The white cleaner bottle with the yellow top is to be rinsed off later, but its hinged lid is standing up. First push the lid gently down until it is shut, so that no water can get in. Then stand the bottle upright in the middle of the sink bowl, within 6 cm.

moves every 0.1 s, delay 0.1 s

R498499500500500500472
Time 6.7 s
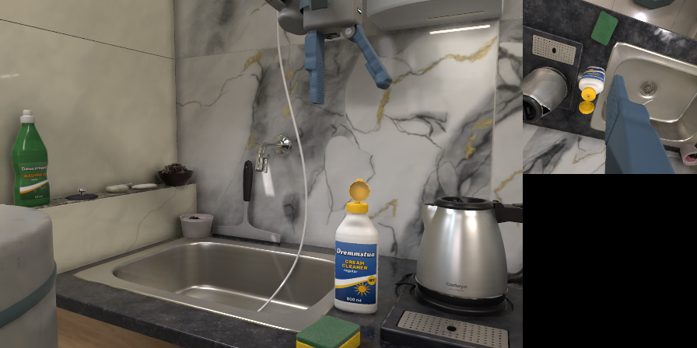C505 R526487419500600499414500550090e456385365

R500501502501501499500
R502505506502502497500
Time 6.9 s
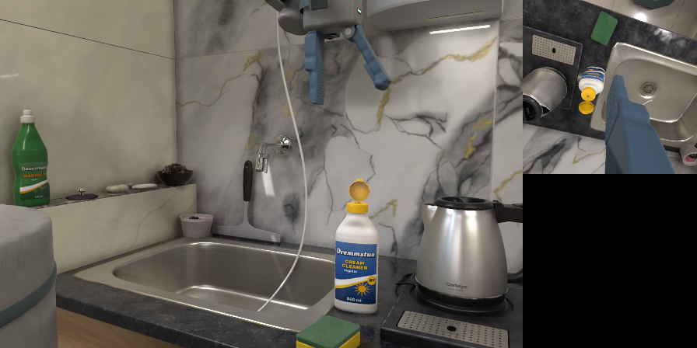C505 R526487419500600499414500550080e456385365

R505512513505504495500
R507519520507507492500
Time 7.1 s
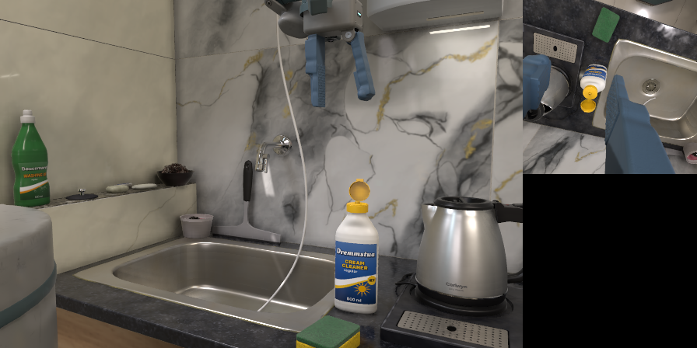C505 R527489420502600501415501552062e456385365

R509524525509508491500
R510525527510509490500
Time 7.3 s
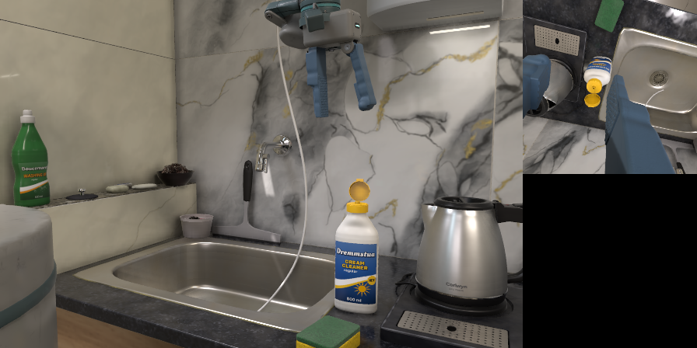C505 R529494425508600506418503557062e456386367

R511525527511509490500
R511525526512509491500
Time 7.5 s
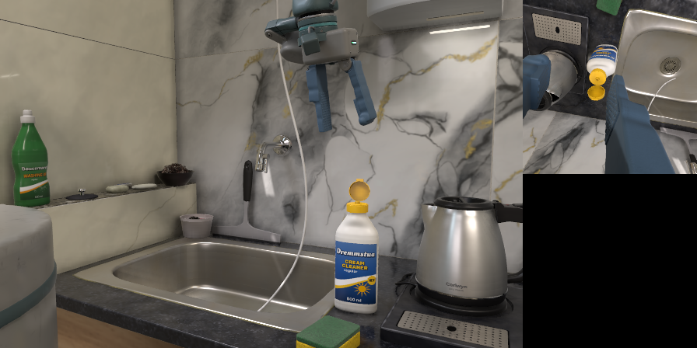C505 R531499431515598512422504562062e457387369

R510525526512509492500
R511523526512509492500
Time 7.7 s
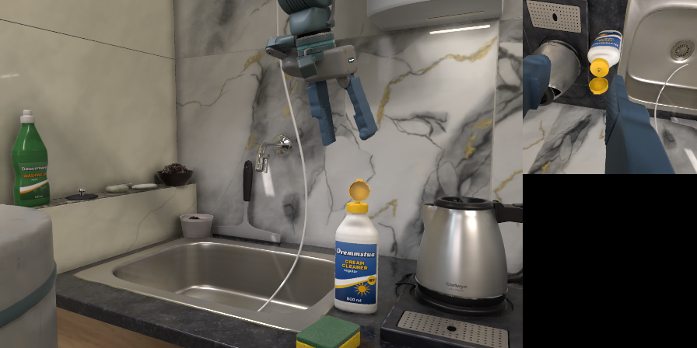C505 R534505436521596519426503567062e459389371

R509520522510507493500
R506514516508505495500
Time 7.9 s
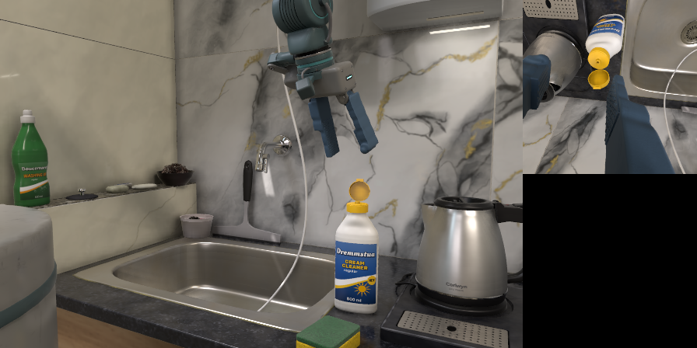C505 R536510441528593524430502572062e461391374

R502507509506503497500
R499502503503501498500
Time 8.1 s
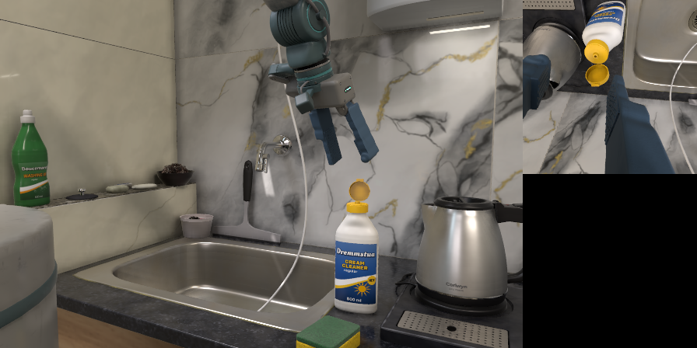C505 R538513444531591528433500574062e462393376

hold
R499498500
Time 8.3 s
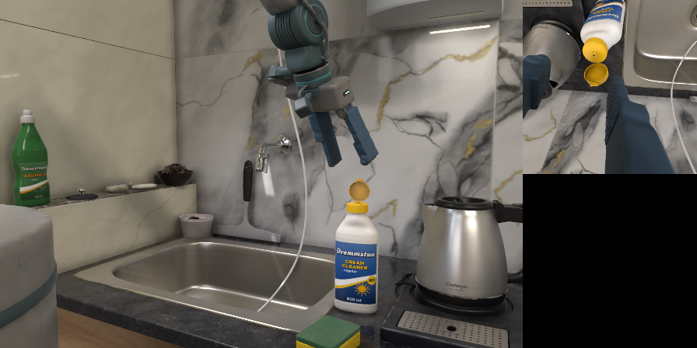C505 R538513445532590529433500574062e462393376

hold
hold
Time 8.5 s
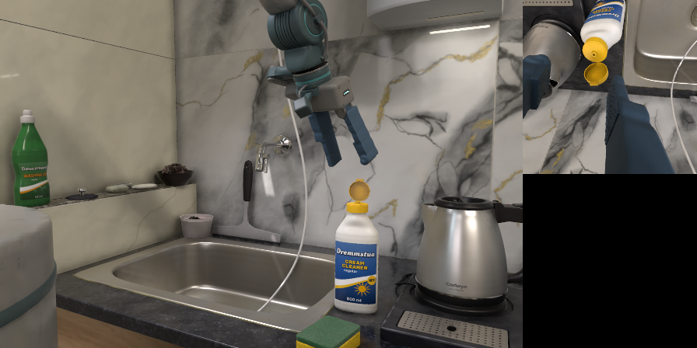C505 R538513445532590529433500574062e462393376

hold
R498497499
hold
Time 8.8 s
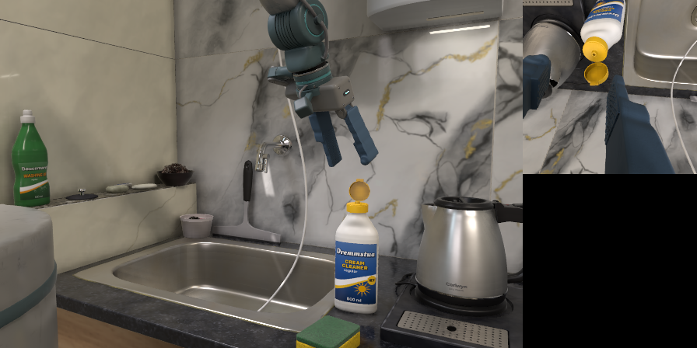C505 R538513445532590529433500574062e462393376

R498498499
R498499499
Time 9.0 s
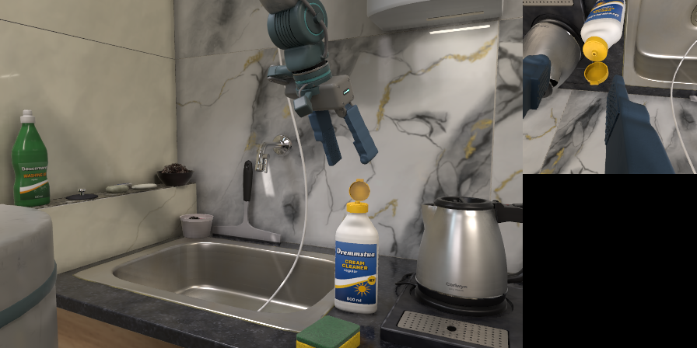C505 R537513445532590529433500574062e462393376

hold
R500499500
R504499503
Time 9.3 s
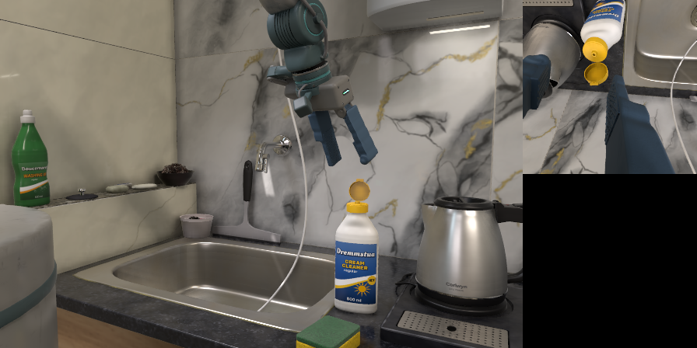C505 R537513445532590529433500574062e462393376

R511500508
R520502514500501500500
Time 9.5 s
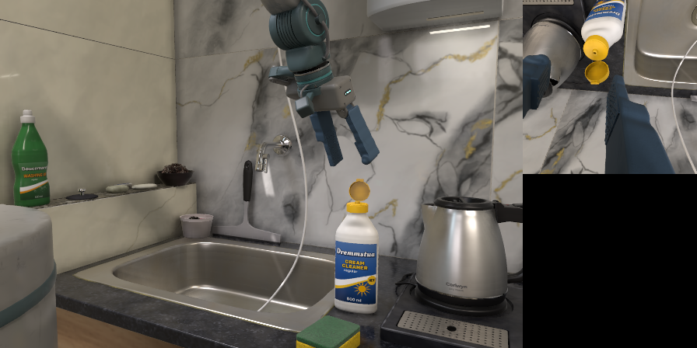C505 R539513446532590529433500574062e462393377

R528503519
R531504521500501500500
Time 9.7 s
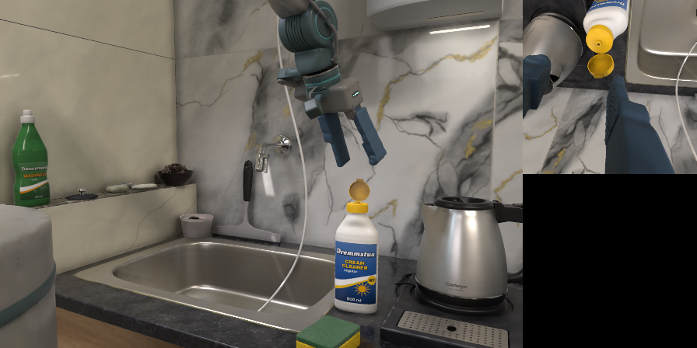C505 R544514449532590529433500575062e465396379

R530507520
R520516514
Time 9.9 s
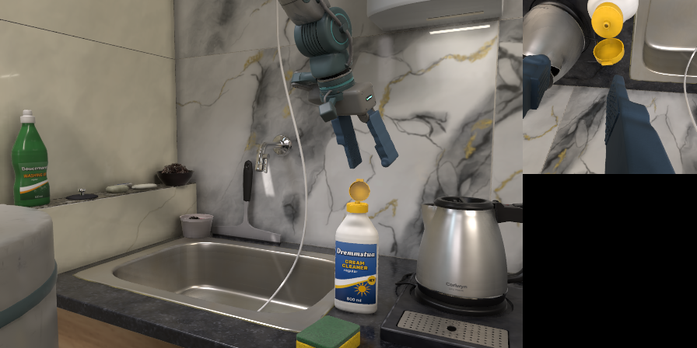C505 R551515454532591528434500575062e469401382

R510524508
R503526504
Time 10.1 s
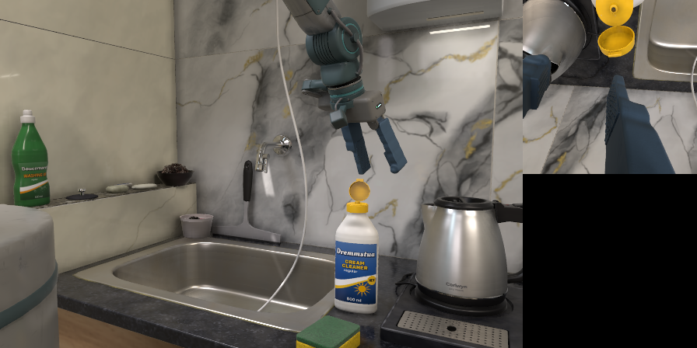C505 R555519456532591528434500575062e473406385

R500521501
R497509496501501499500
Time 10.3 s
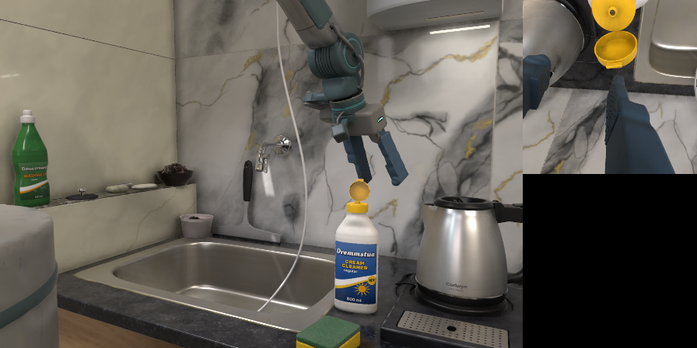C505 R556525457532591528434500575062e476409387

R495498491
R494492488
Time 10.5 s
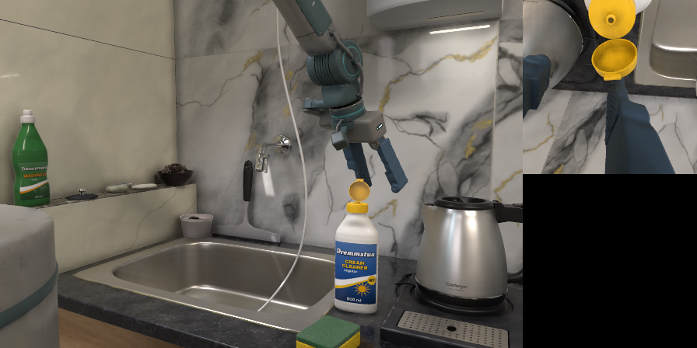C505 R555527456533590529434500575062e476410387

R494492488500501500500
R494493489
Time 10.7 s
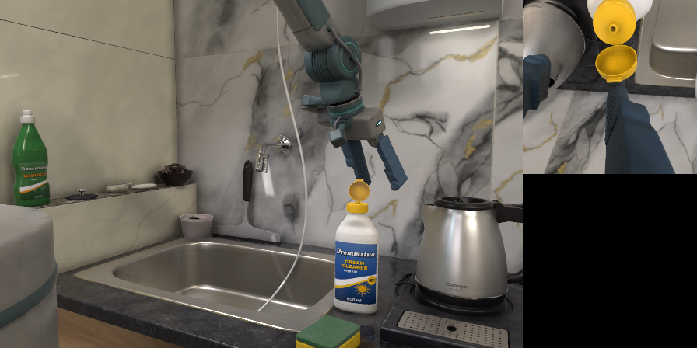C505 R554525454533590529435500576062e475408386

R495492490
R494492490
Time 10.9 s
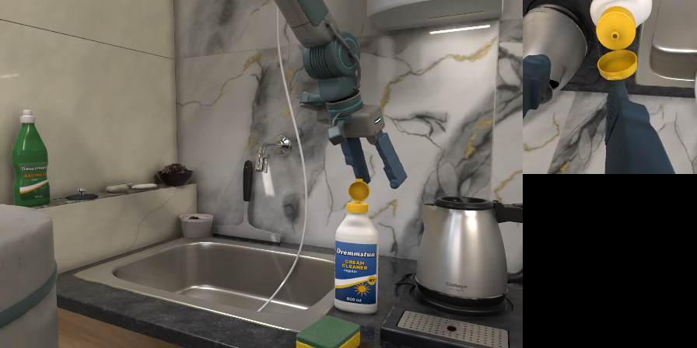C505 R553524452533590528435500576062e474407384

R494493490500501500500
R493495488
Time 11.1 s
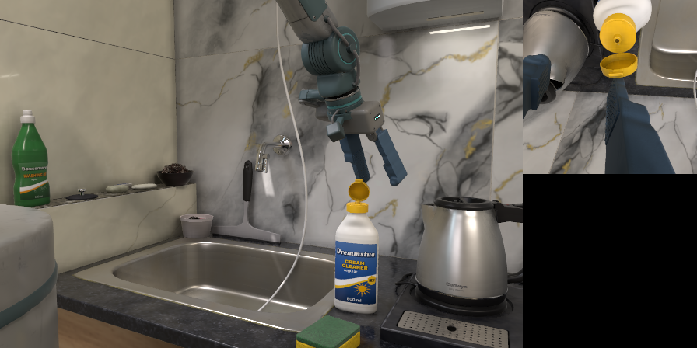C505 R552523450533590528435500576062e473405383

R494498487499501500500
R493503487499501500500
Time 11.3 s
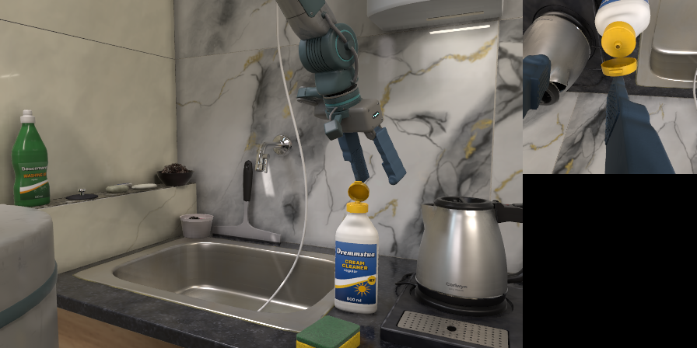C505 R551522447533590528436500577062e473403382

R494507488500501500500
R494510489500501500500
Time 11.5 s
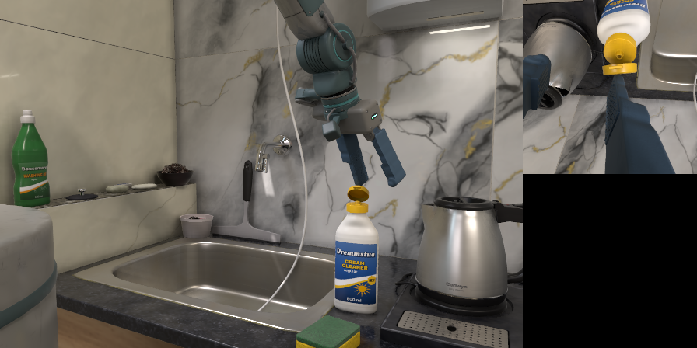C505 R550523445533590527436500577062e472402381

R496511491500501500500
R497510495
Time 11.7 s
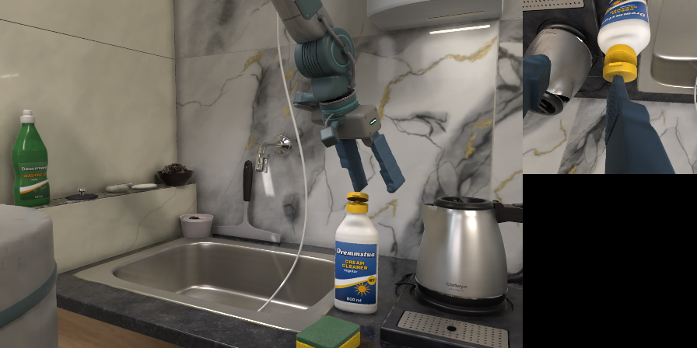C505 R549526443533590527437500578062e472402380

R498507498
R498503499
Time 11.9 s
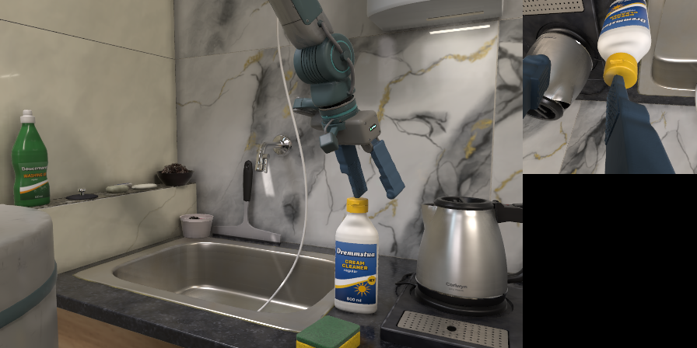C505 R549528442534590527437500578062e473403381

hold
hold
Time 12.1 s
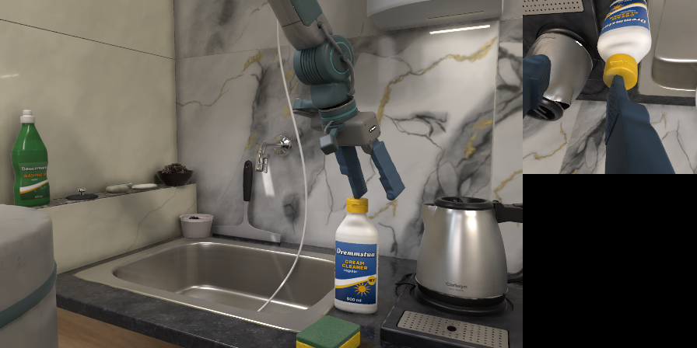C505 R549528442534590527437500578062e473403381

R498496499
R496491501
R489490508500498500500
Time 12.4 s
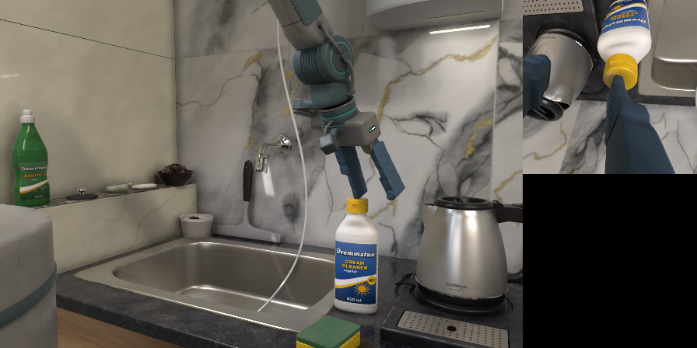C505 R549528442533590527437500578062e473403381

R482494514500496500500
R481502515500496499500
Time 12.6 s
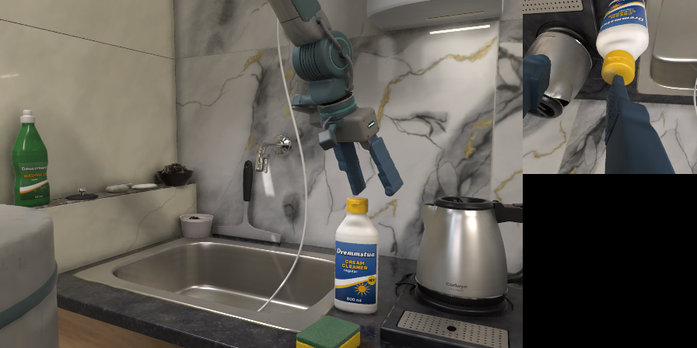C505 R548526443533590527436500577062e472402381

R485510512500497499500
R493516507
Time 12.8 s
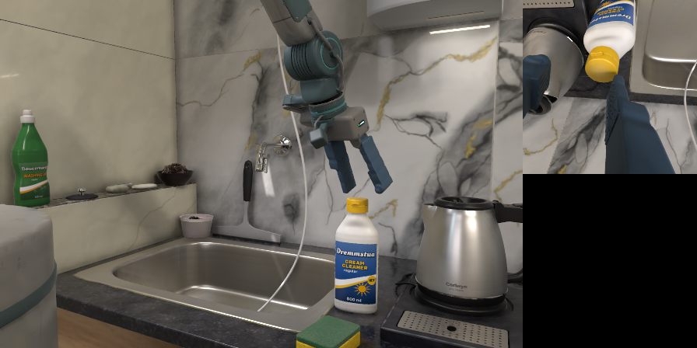C505 R544526446533590528434500575062e470401382

R499519502
R503516498
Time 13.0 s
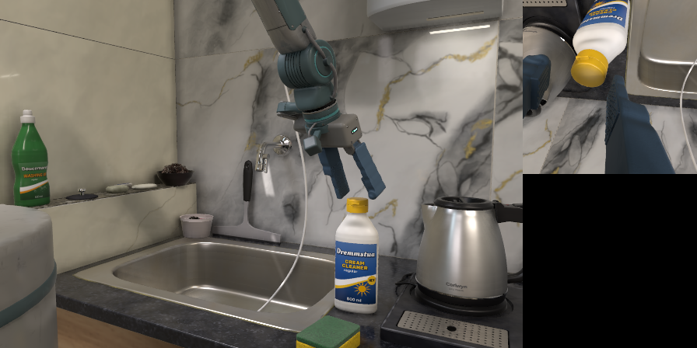C505 R542530448533590529433501574062e471403384

R503512496500501500500
hold
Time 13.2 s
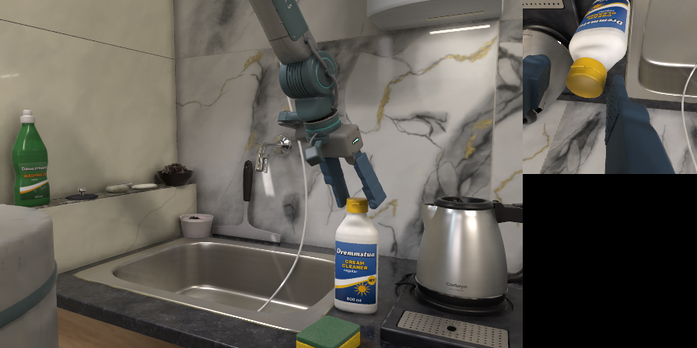C505 R543534448532590529433500574062e472405385

hold
hold
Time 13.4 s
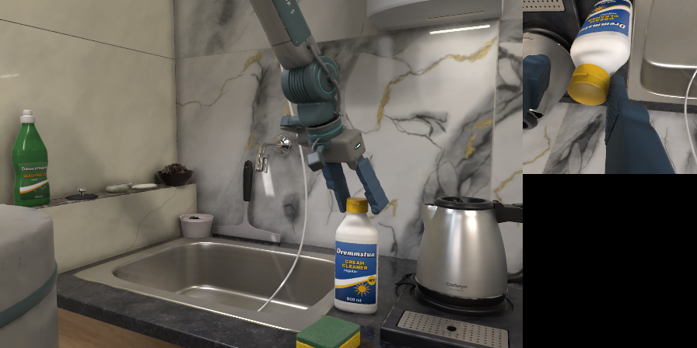C505 R544535447533590528434500575062e473406386

R499499499
R499499499
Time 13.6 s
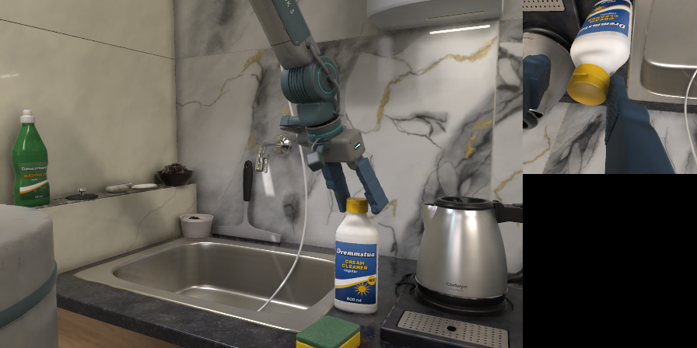C505 R544535447533590528434501575062e473406386

hold
R498498500500500500460
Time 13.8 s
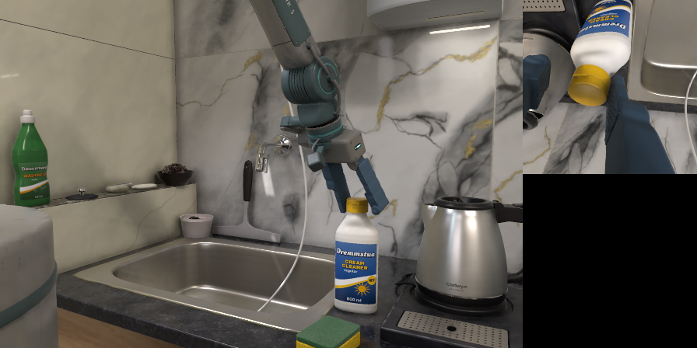C505 R544535447533590528434501575062e473406386

R498498500500500500460
R499498500500500500460
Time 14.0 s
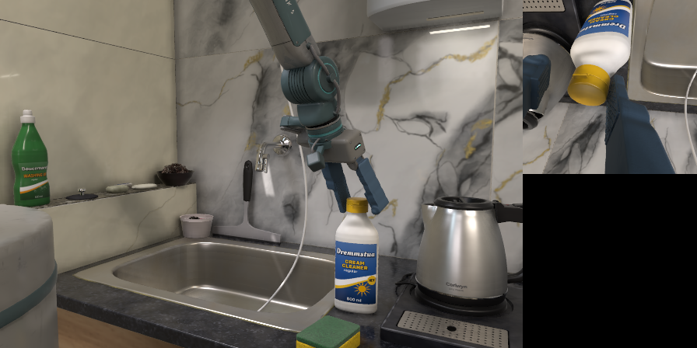C505 R544535447533590528434500575058e473406386

R499499499500500500460
R499499499500500500490
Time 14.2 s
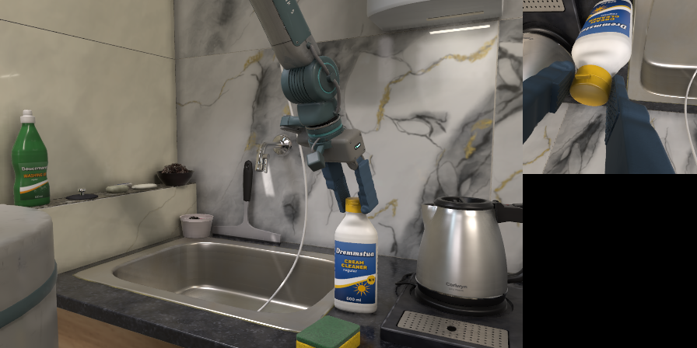C505 R544535448532590528434500575039e473406386

R498499499500500500490
R498495499500500500490
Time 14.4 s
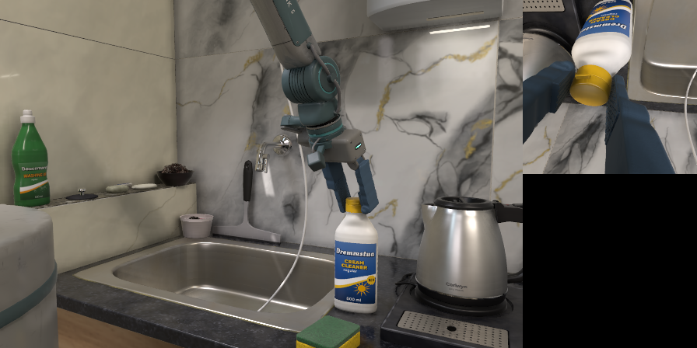C505 R544535447532590528434500575039e473406385

R498490500
R497480501
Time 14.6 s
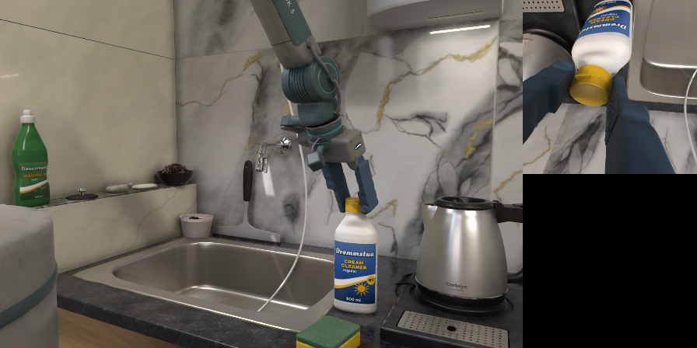C505 R543535447532591528434500575039e473406385

R496470503501499499500
R493467503
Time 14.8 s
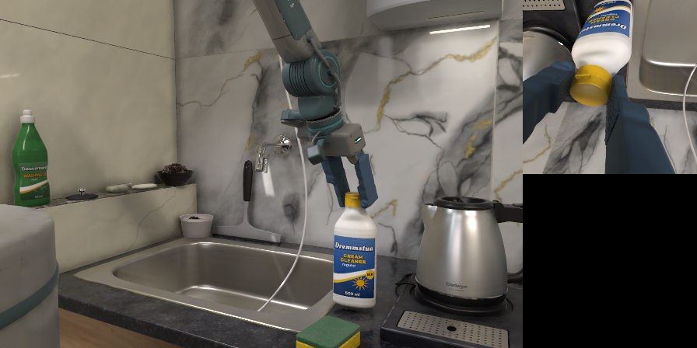C505 R543531448532591528434500575039e472405385

R493472504500498499500
R495482503
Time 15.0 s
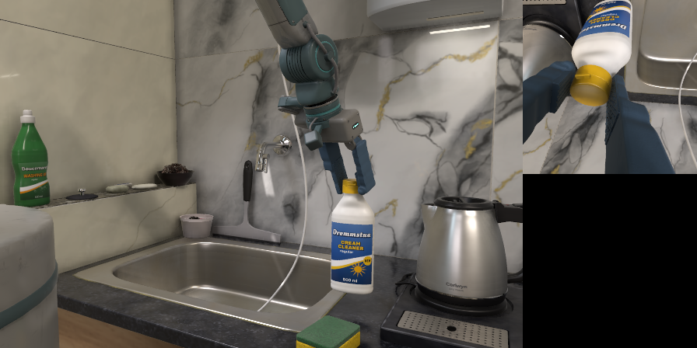C505 R542525449532590529433499574039e470402383

hold
R499496500
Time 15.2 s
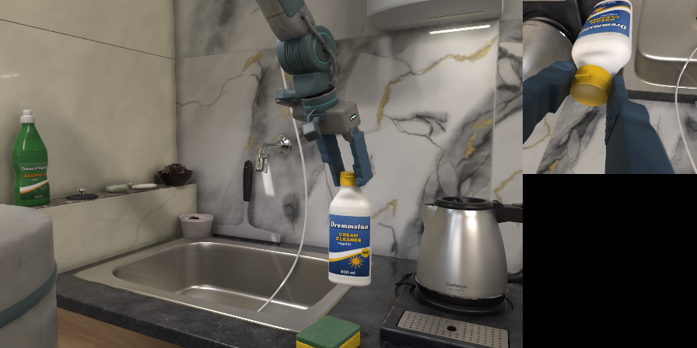C505 R541523450531590529432500574039e468400382

hold
hold
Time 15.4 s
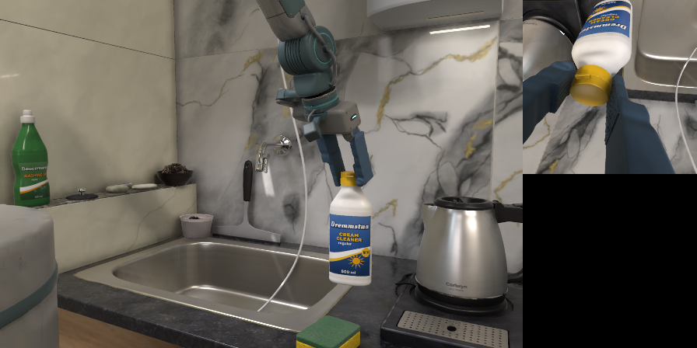C505 R541523450531590529432500574039e468400382

hold
R492496504500499499500
R485497511500497499500
R473497522500494499500
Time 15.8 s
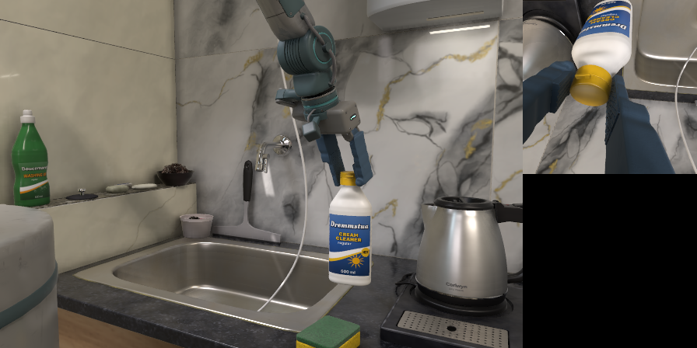C505 R541523450531590530432500573039e468400382

R464497530500492500500
R457496535500491500500
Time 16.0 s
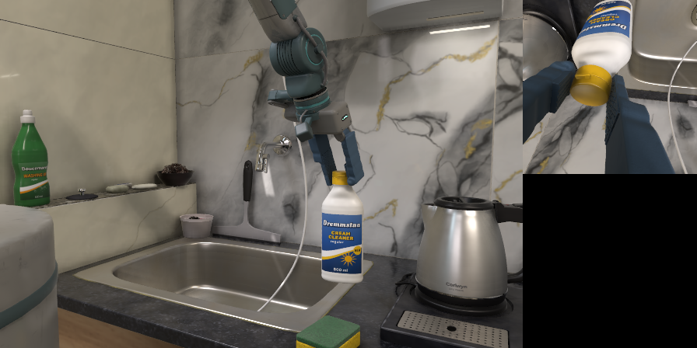C505 R536523454531590531429500571039e466400384

R455496537499490500500
R454496538500490499500
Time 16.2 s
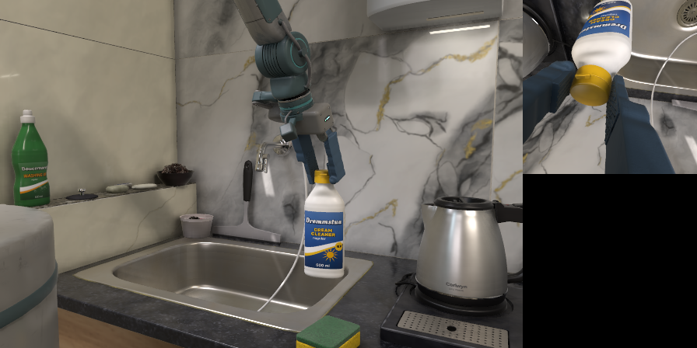C505 R528523462528590533425500566039e462400387

R454497538500490499500
R454498538500490499500
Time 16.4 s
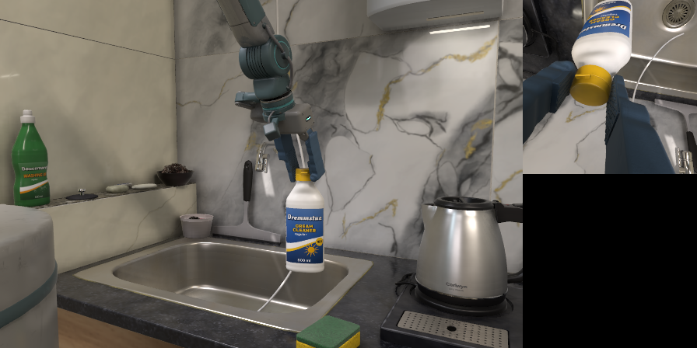C505 R519523470526590534421500561039e458400391

R455500538500490500500
R455505538501490500500
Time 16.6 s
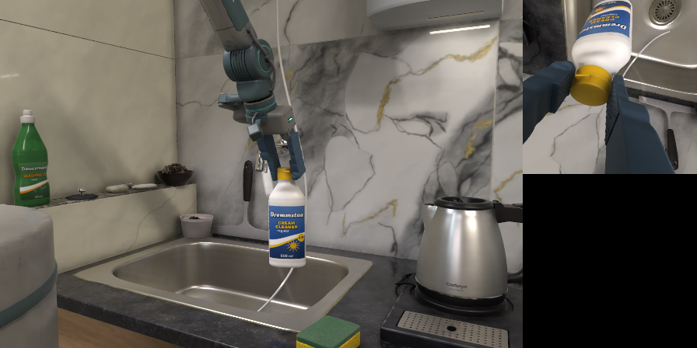C505 R510523478524590535416501555039e455401394

R457511536500491500500
R459519534500491499500
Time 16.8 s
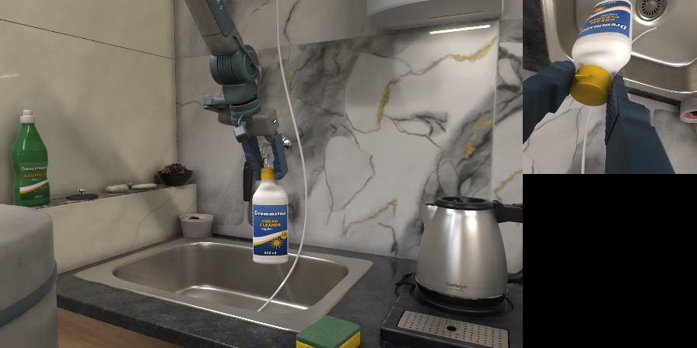C505 R501524486521590538413500549039e452402398

R462526531500492499500
R467535526500493500500
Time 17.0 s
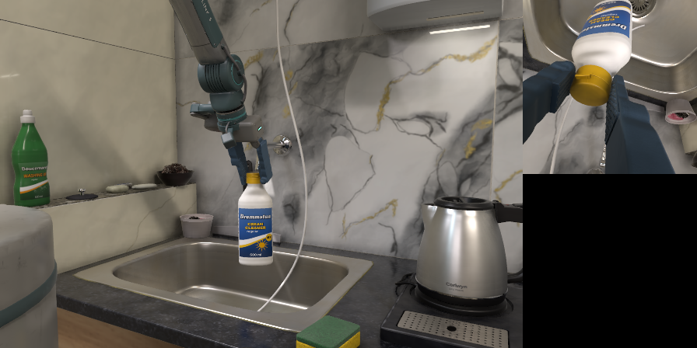C505 R492528494519590538410501543039e449406404

R473542521500495500500
R481549516501496500500
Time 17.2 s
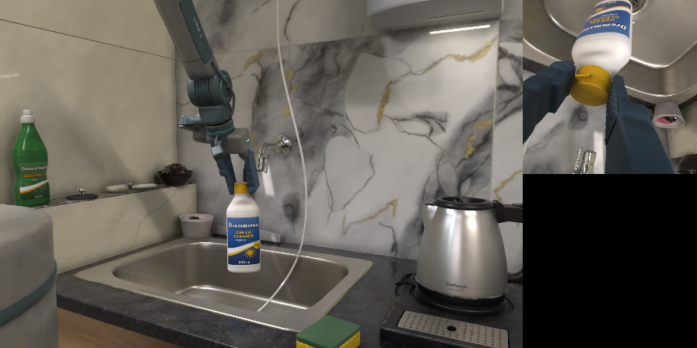C505 R485536500517590539408501539039e447411409

R487552511501497500500
R493553505
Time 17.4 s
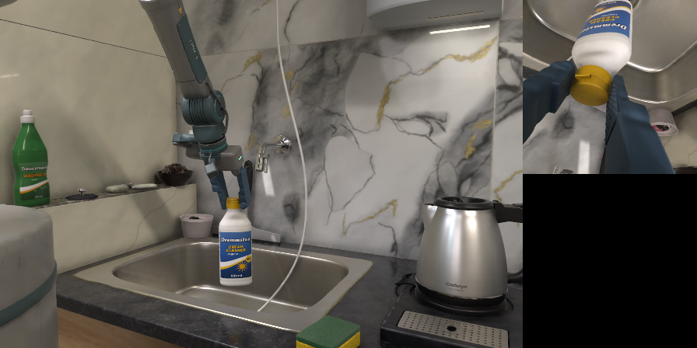C505 R480546504516590540407500536039e447419415

R497551501
R500544498500500499500
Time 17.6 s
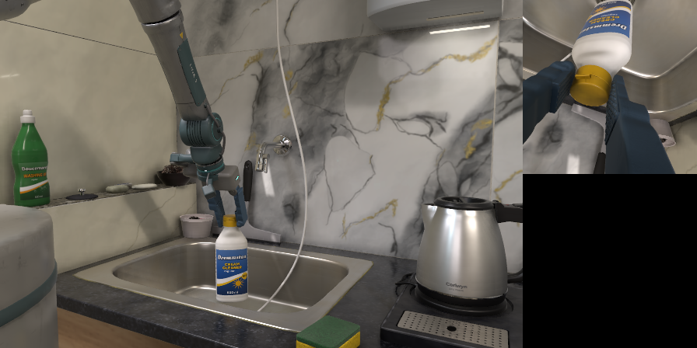C505 R478558506515590540406500535039e447427420

R501535497
R501525498
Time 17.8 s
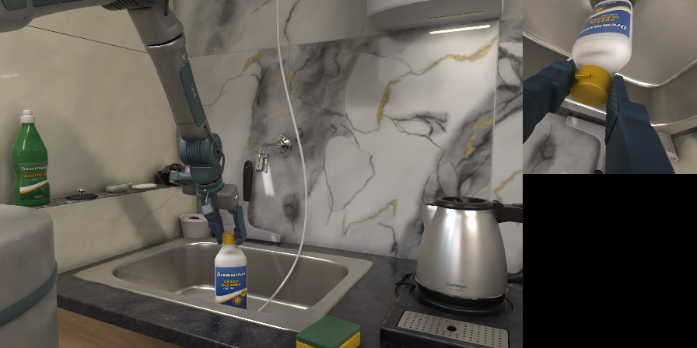C505 R478568506515590540406500534039e448434423

R501519498
R501512498
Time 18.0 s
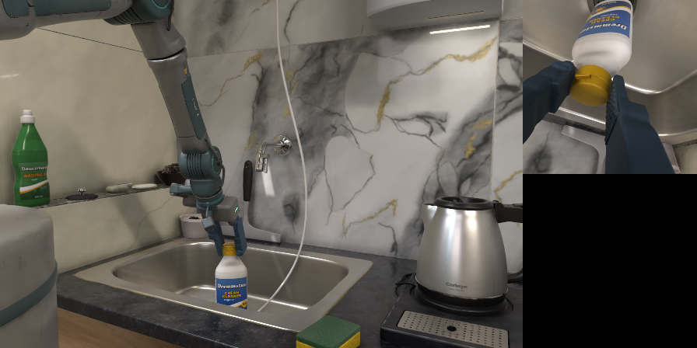C505 R478574506515590540406500534039e449439425

R501507498
hold
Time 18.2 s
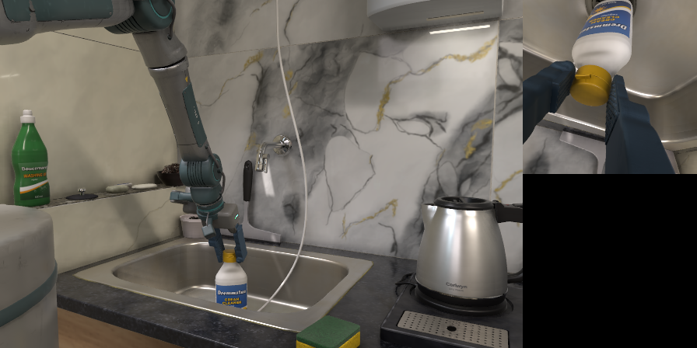C505 R478578506515590540406500534039e449442426

hold
hold
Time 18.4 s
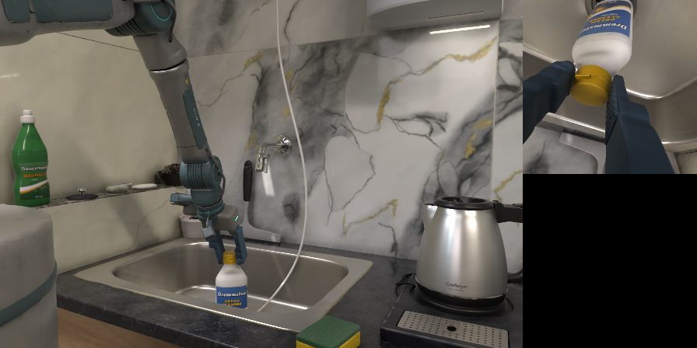C505 R478579506515590541406500535039e449442426

hold
R501502498500500500540
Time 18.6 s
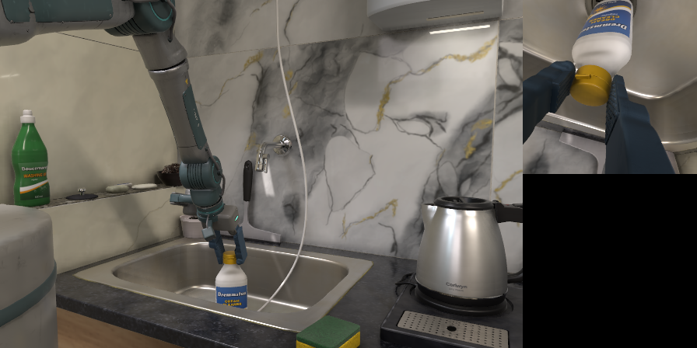C505 R478579506515590541406500535039e449443426

R501502498500500500540
R500502498500500500540
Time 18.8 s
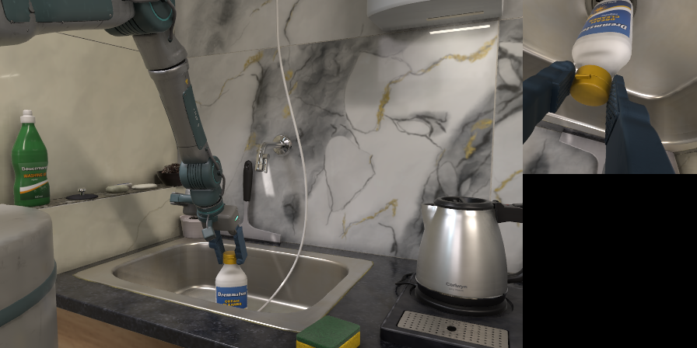C505 R478579506515590541406500535039e449443426

R500502498499500500540
R501499499500500500527
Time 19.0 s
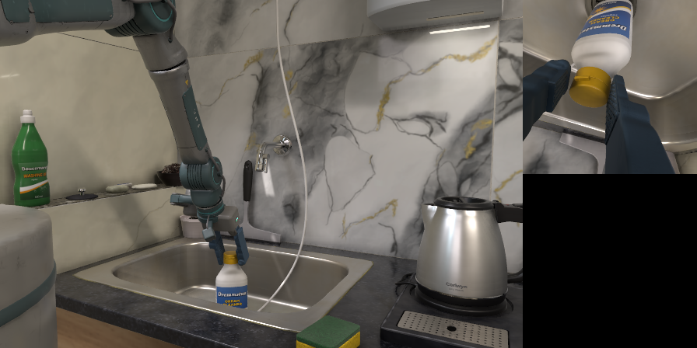C505 R478579506515590541406500535053e449443426

hold
R497496499
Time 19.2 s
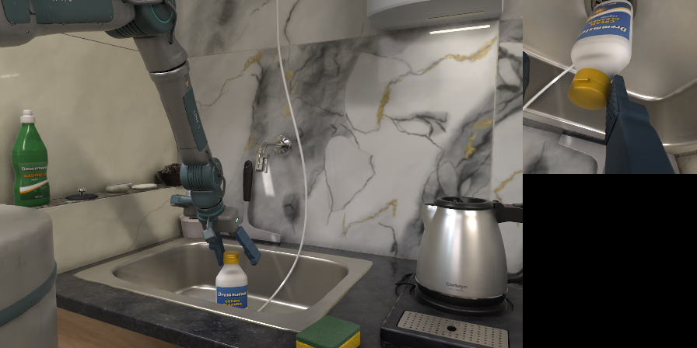C505 R478580506515590540406500534079e449443426

R492492500500499500500
R489484497500498500500
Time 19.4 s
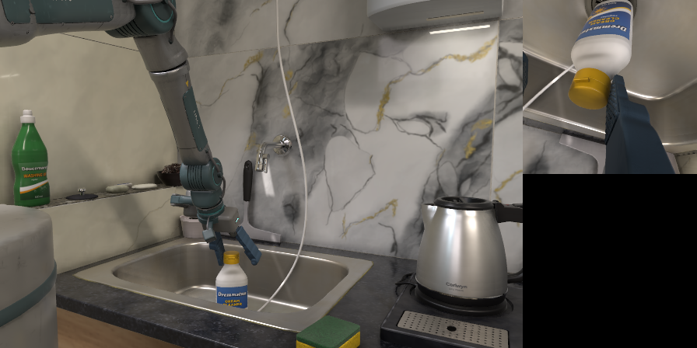C505 R478579506515590541406500535080e449443426

R489472492
R491461487
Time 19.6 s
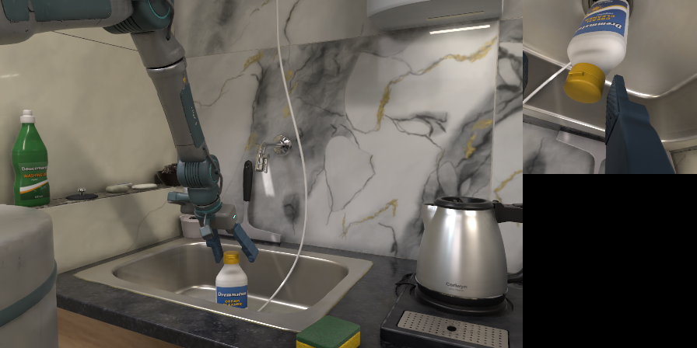C505 R476577506515590541406500533080e448440426

R492453483
R493452482
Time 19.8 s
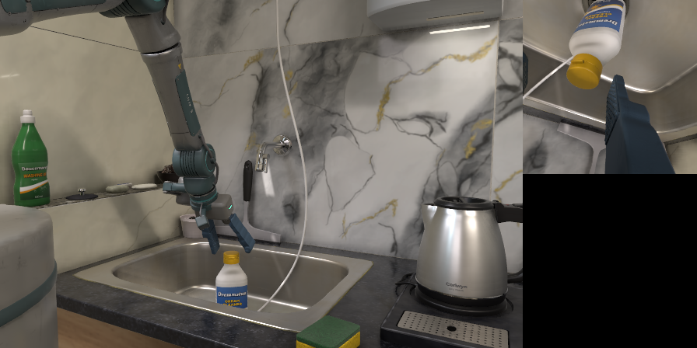C505 R474569504514590541406500533080e446433423

R493454483
R495462486
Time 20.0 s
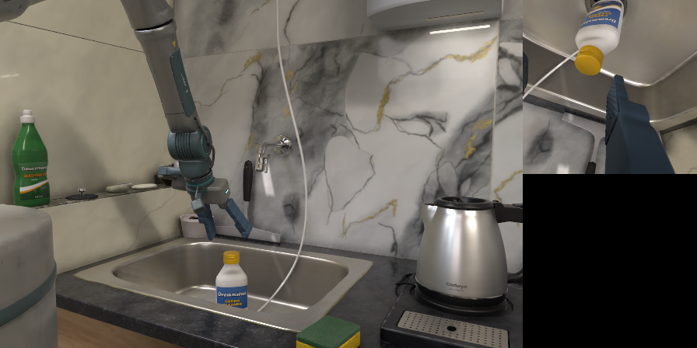C505 R473559500514590542406500533080e445424419

R496473490
R498485493
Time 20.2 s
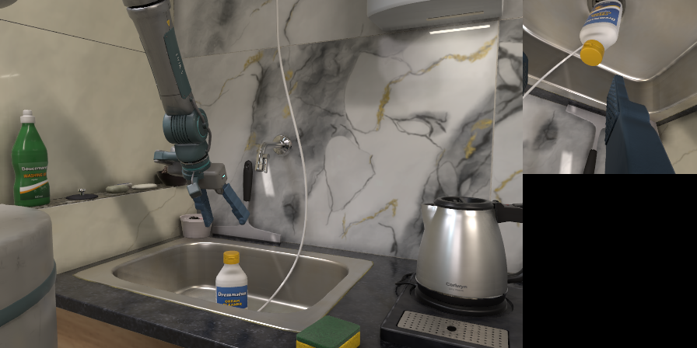C505 R471551497514590542406500533080e443417415

R499493497
hold
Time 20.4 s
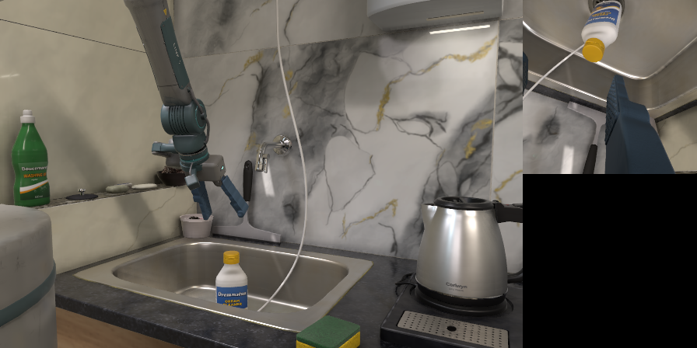C505 R471548496514590541406500533080e443414413

R500498499500499500500
hold
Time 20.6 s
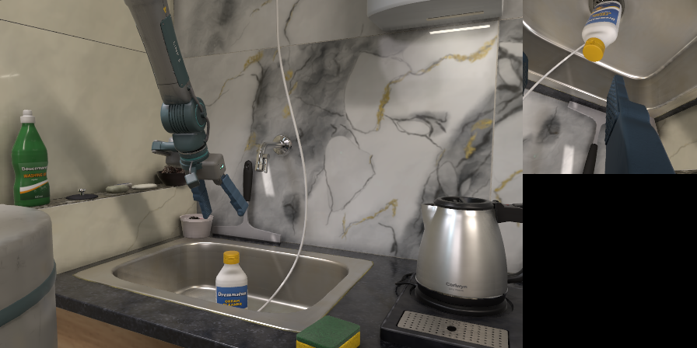C505 R471548496514590541406500533080e443414413

hold
hold
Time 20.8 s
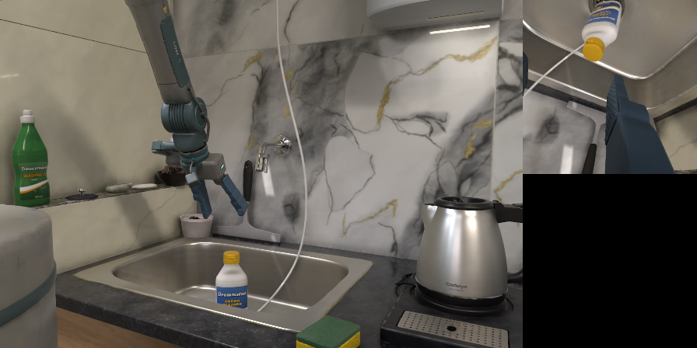C505 R471547496514590541405500532080e443414413

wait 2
R501499498
hold
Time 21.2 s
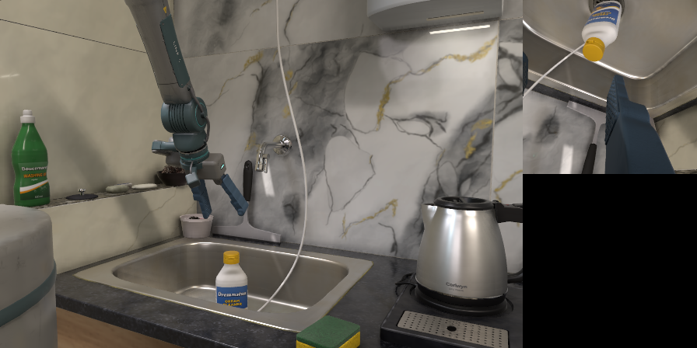C505 R471547496514590541405500532080e443414413

hold
hold
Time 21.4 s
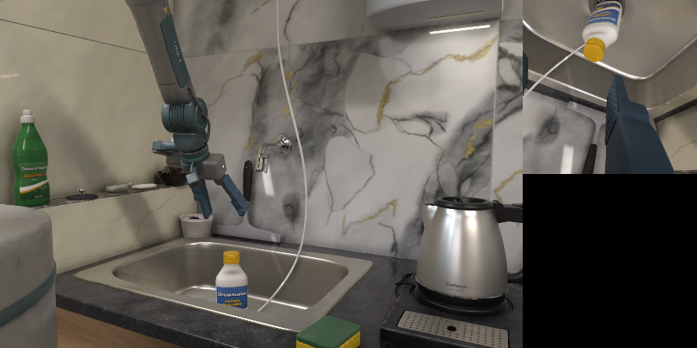C505 R471548496514590541405500532080e443414413

hold
hold
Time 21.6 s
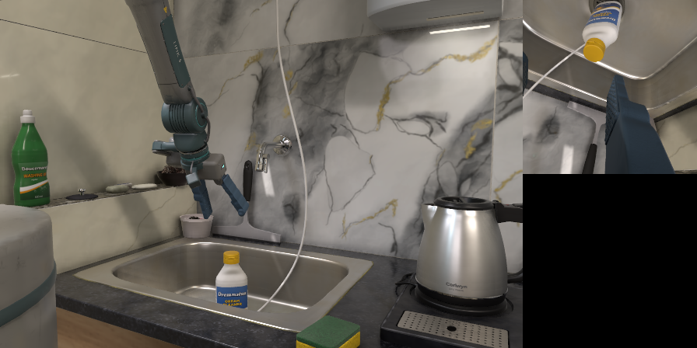C505 R471548496514590541405500532080e443414413

hold
hold
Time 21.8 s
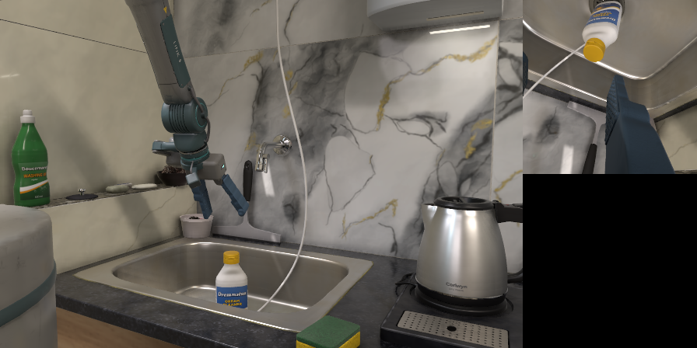C505 R471548496514590541405500532080e443414413

hold
hold
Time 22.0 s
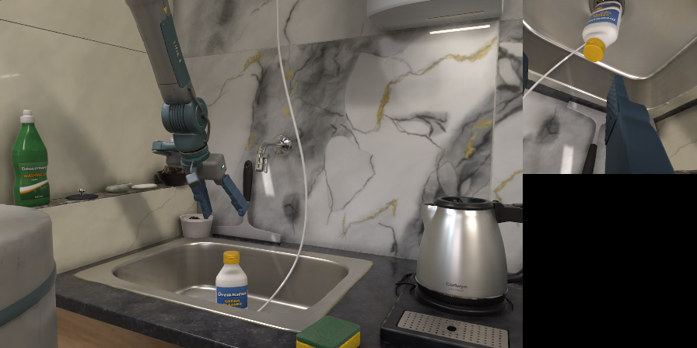C505 R471548496514590541405500532080e443414413

done
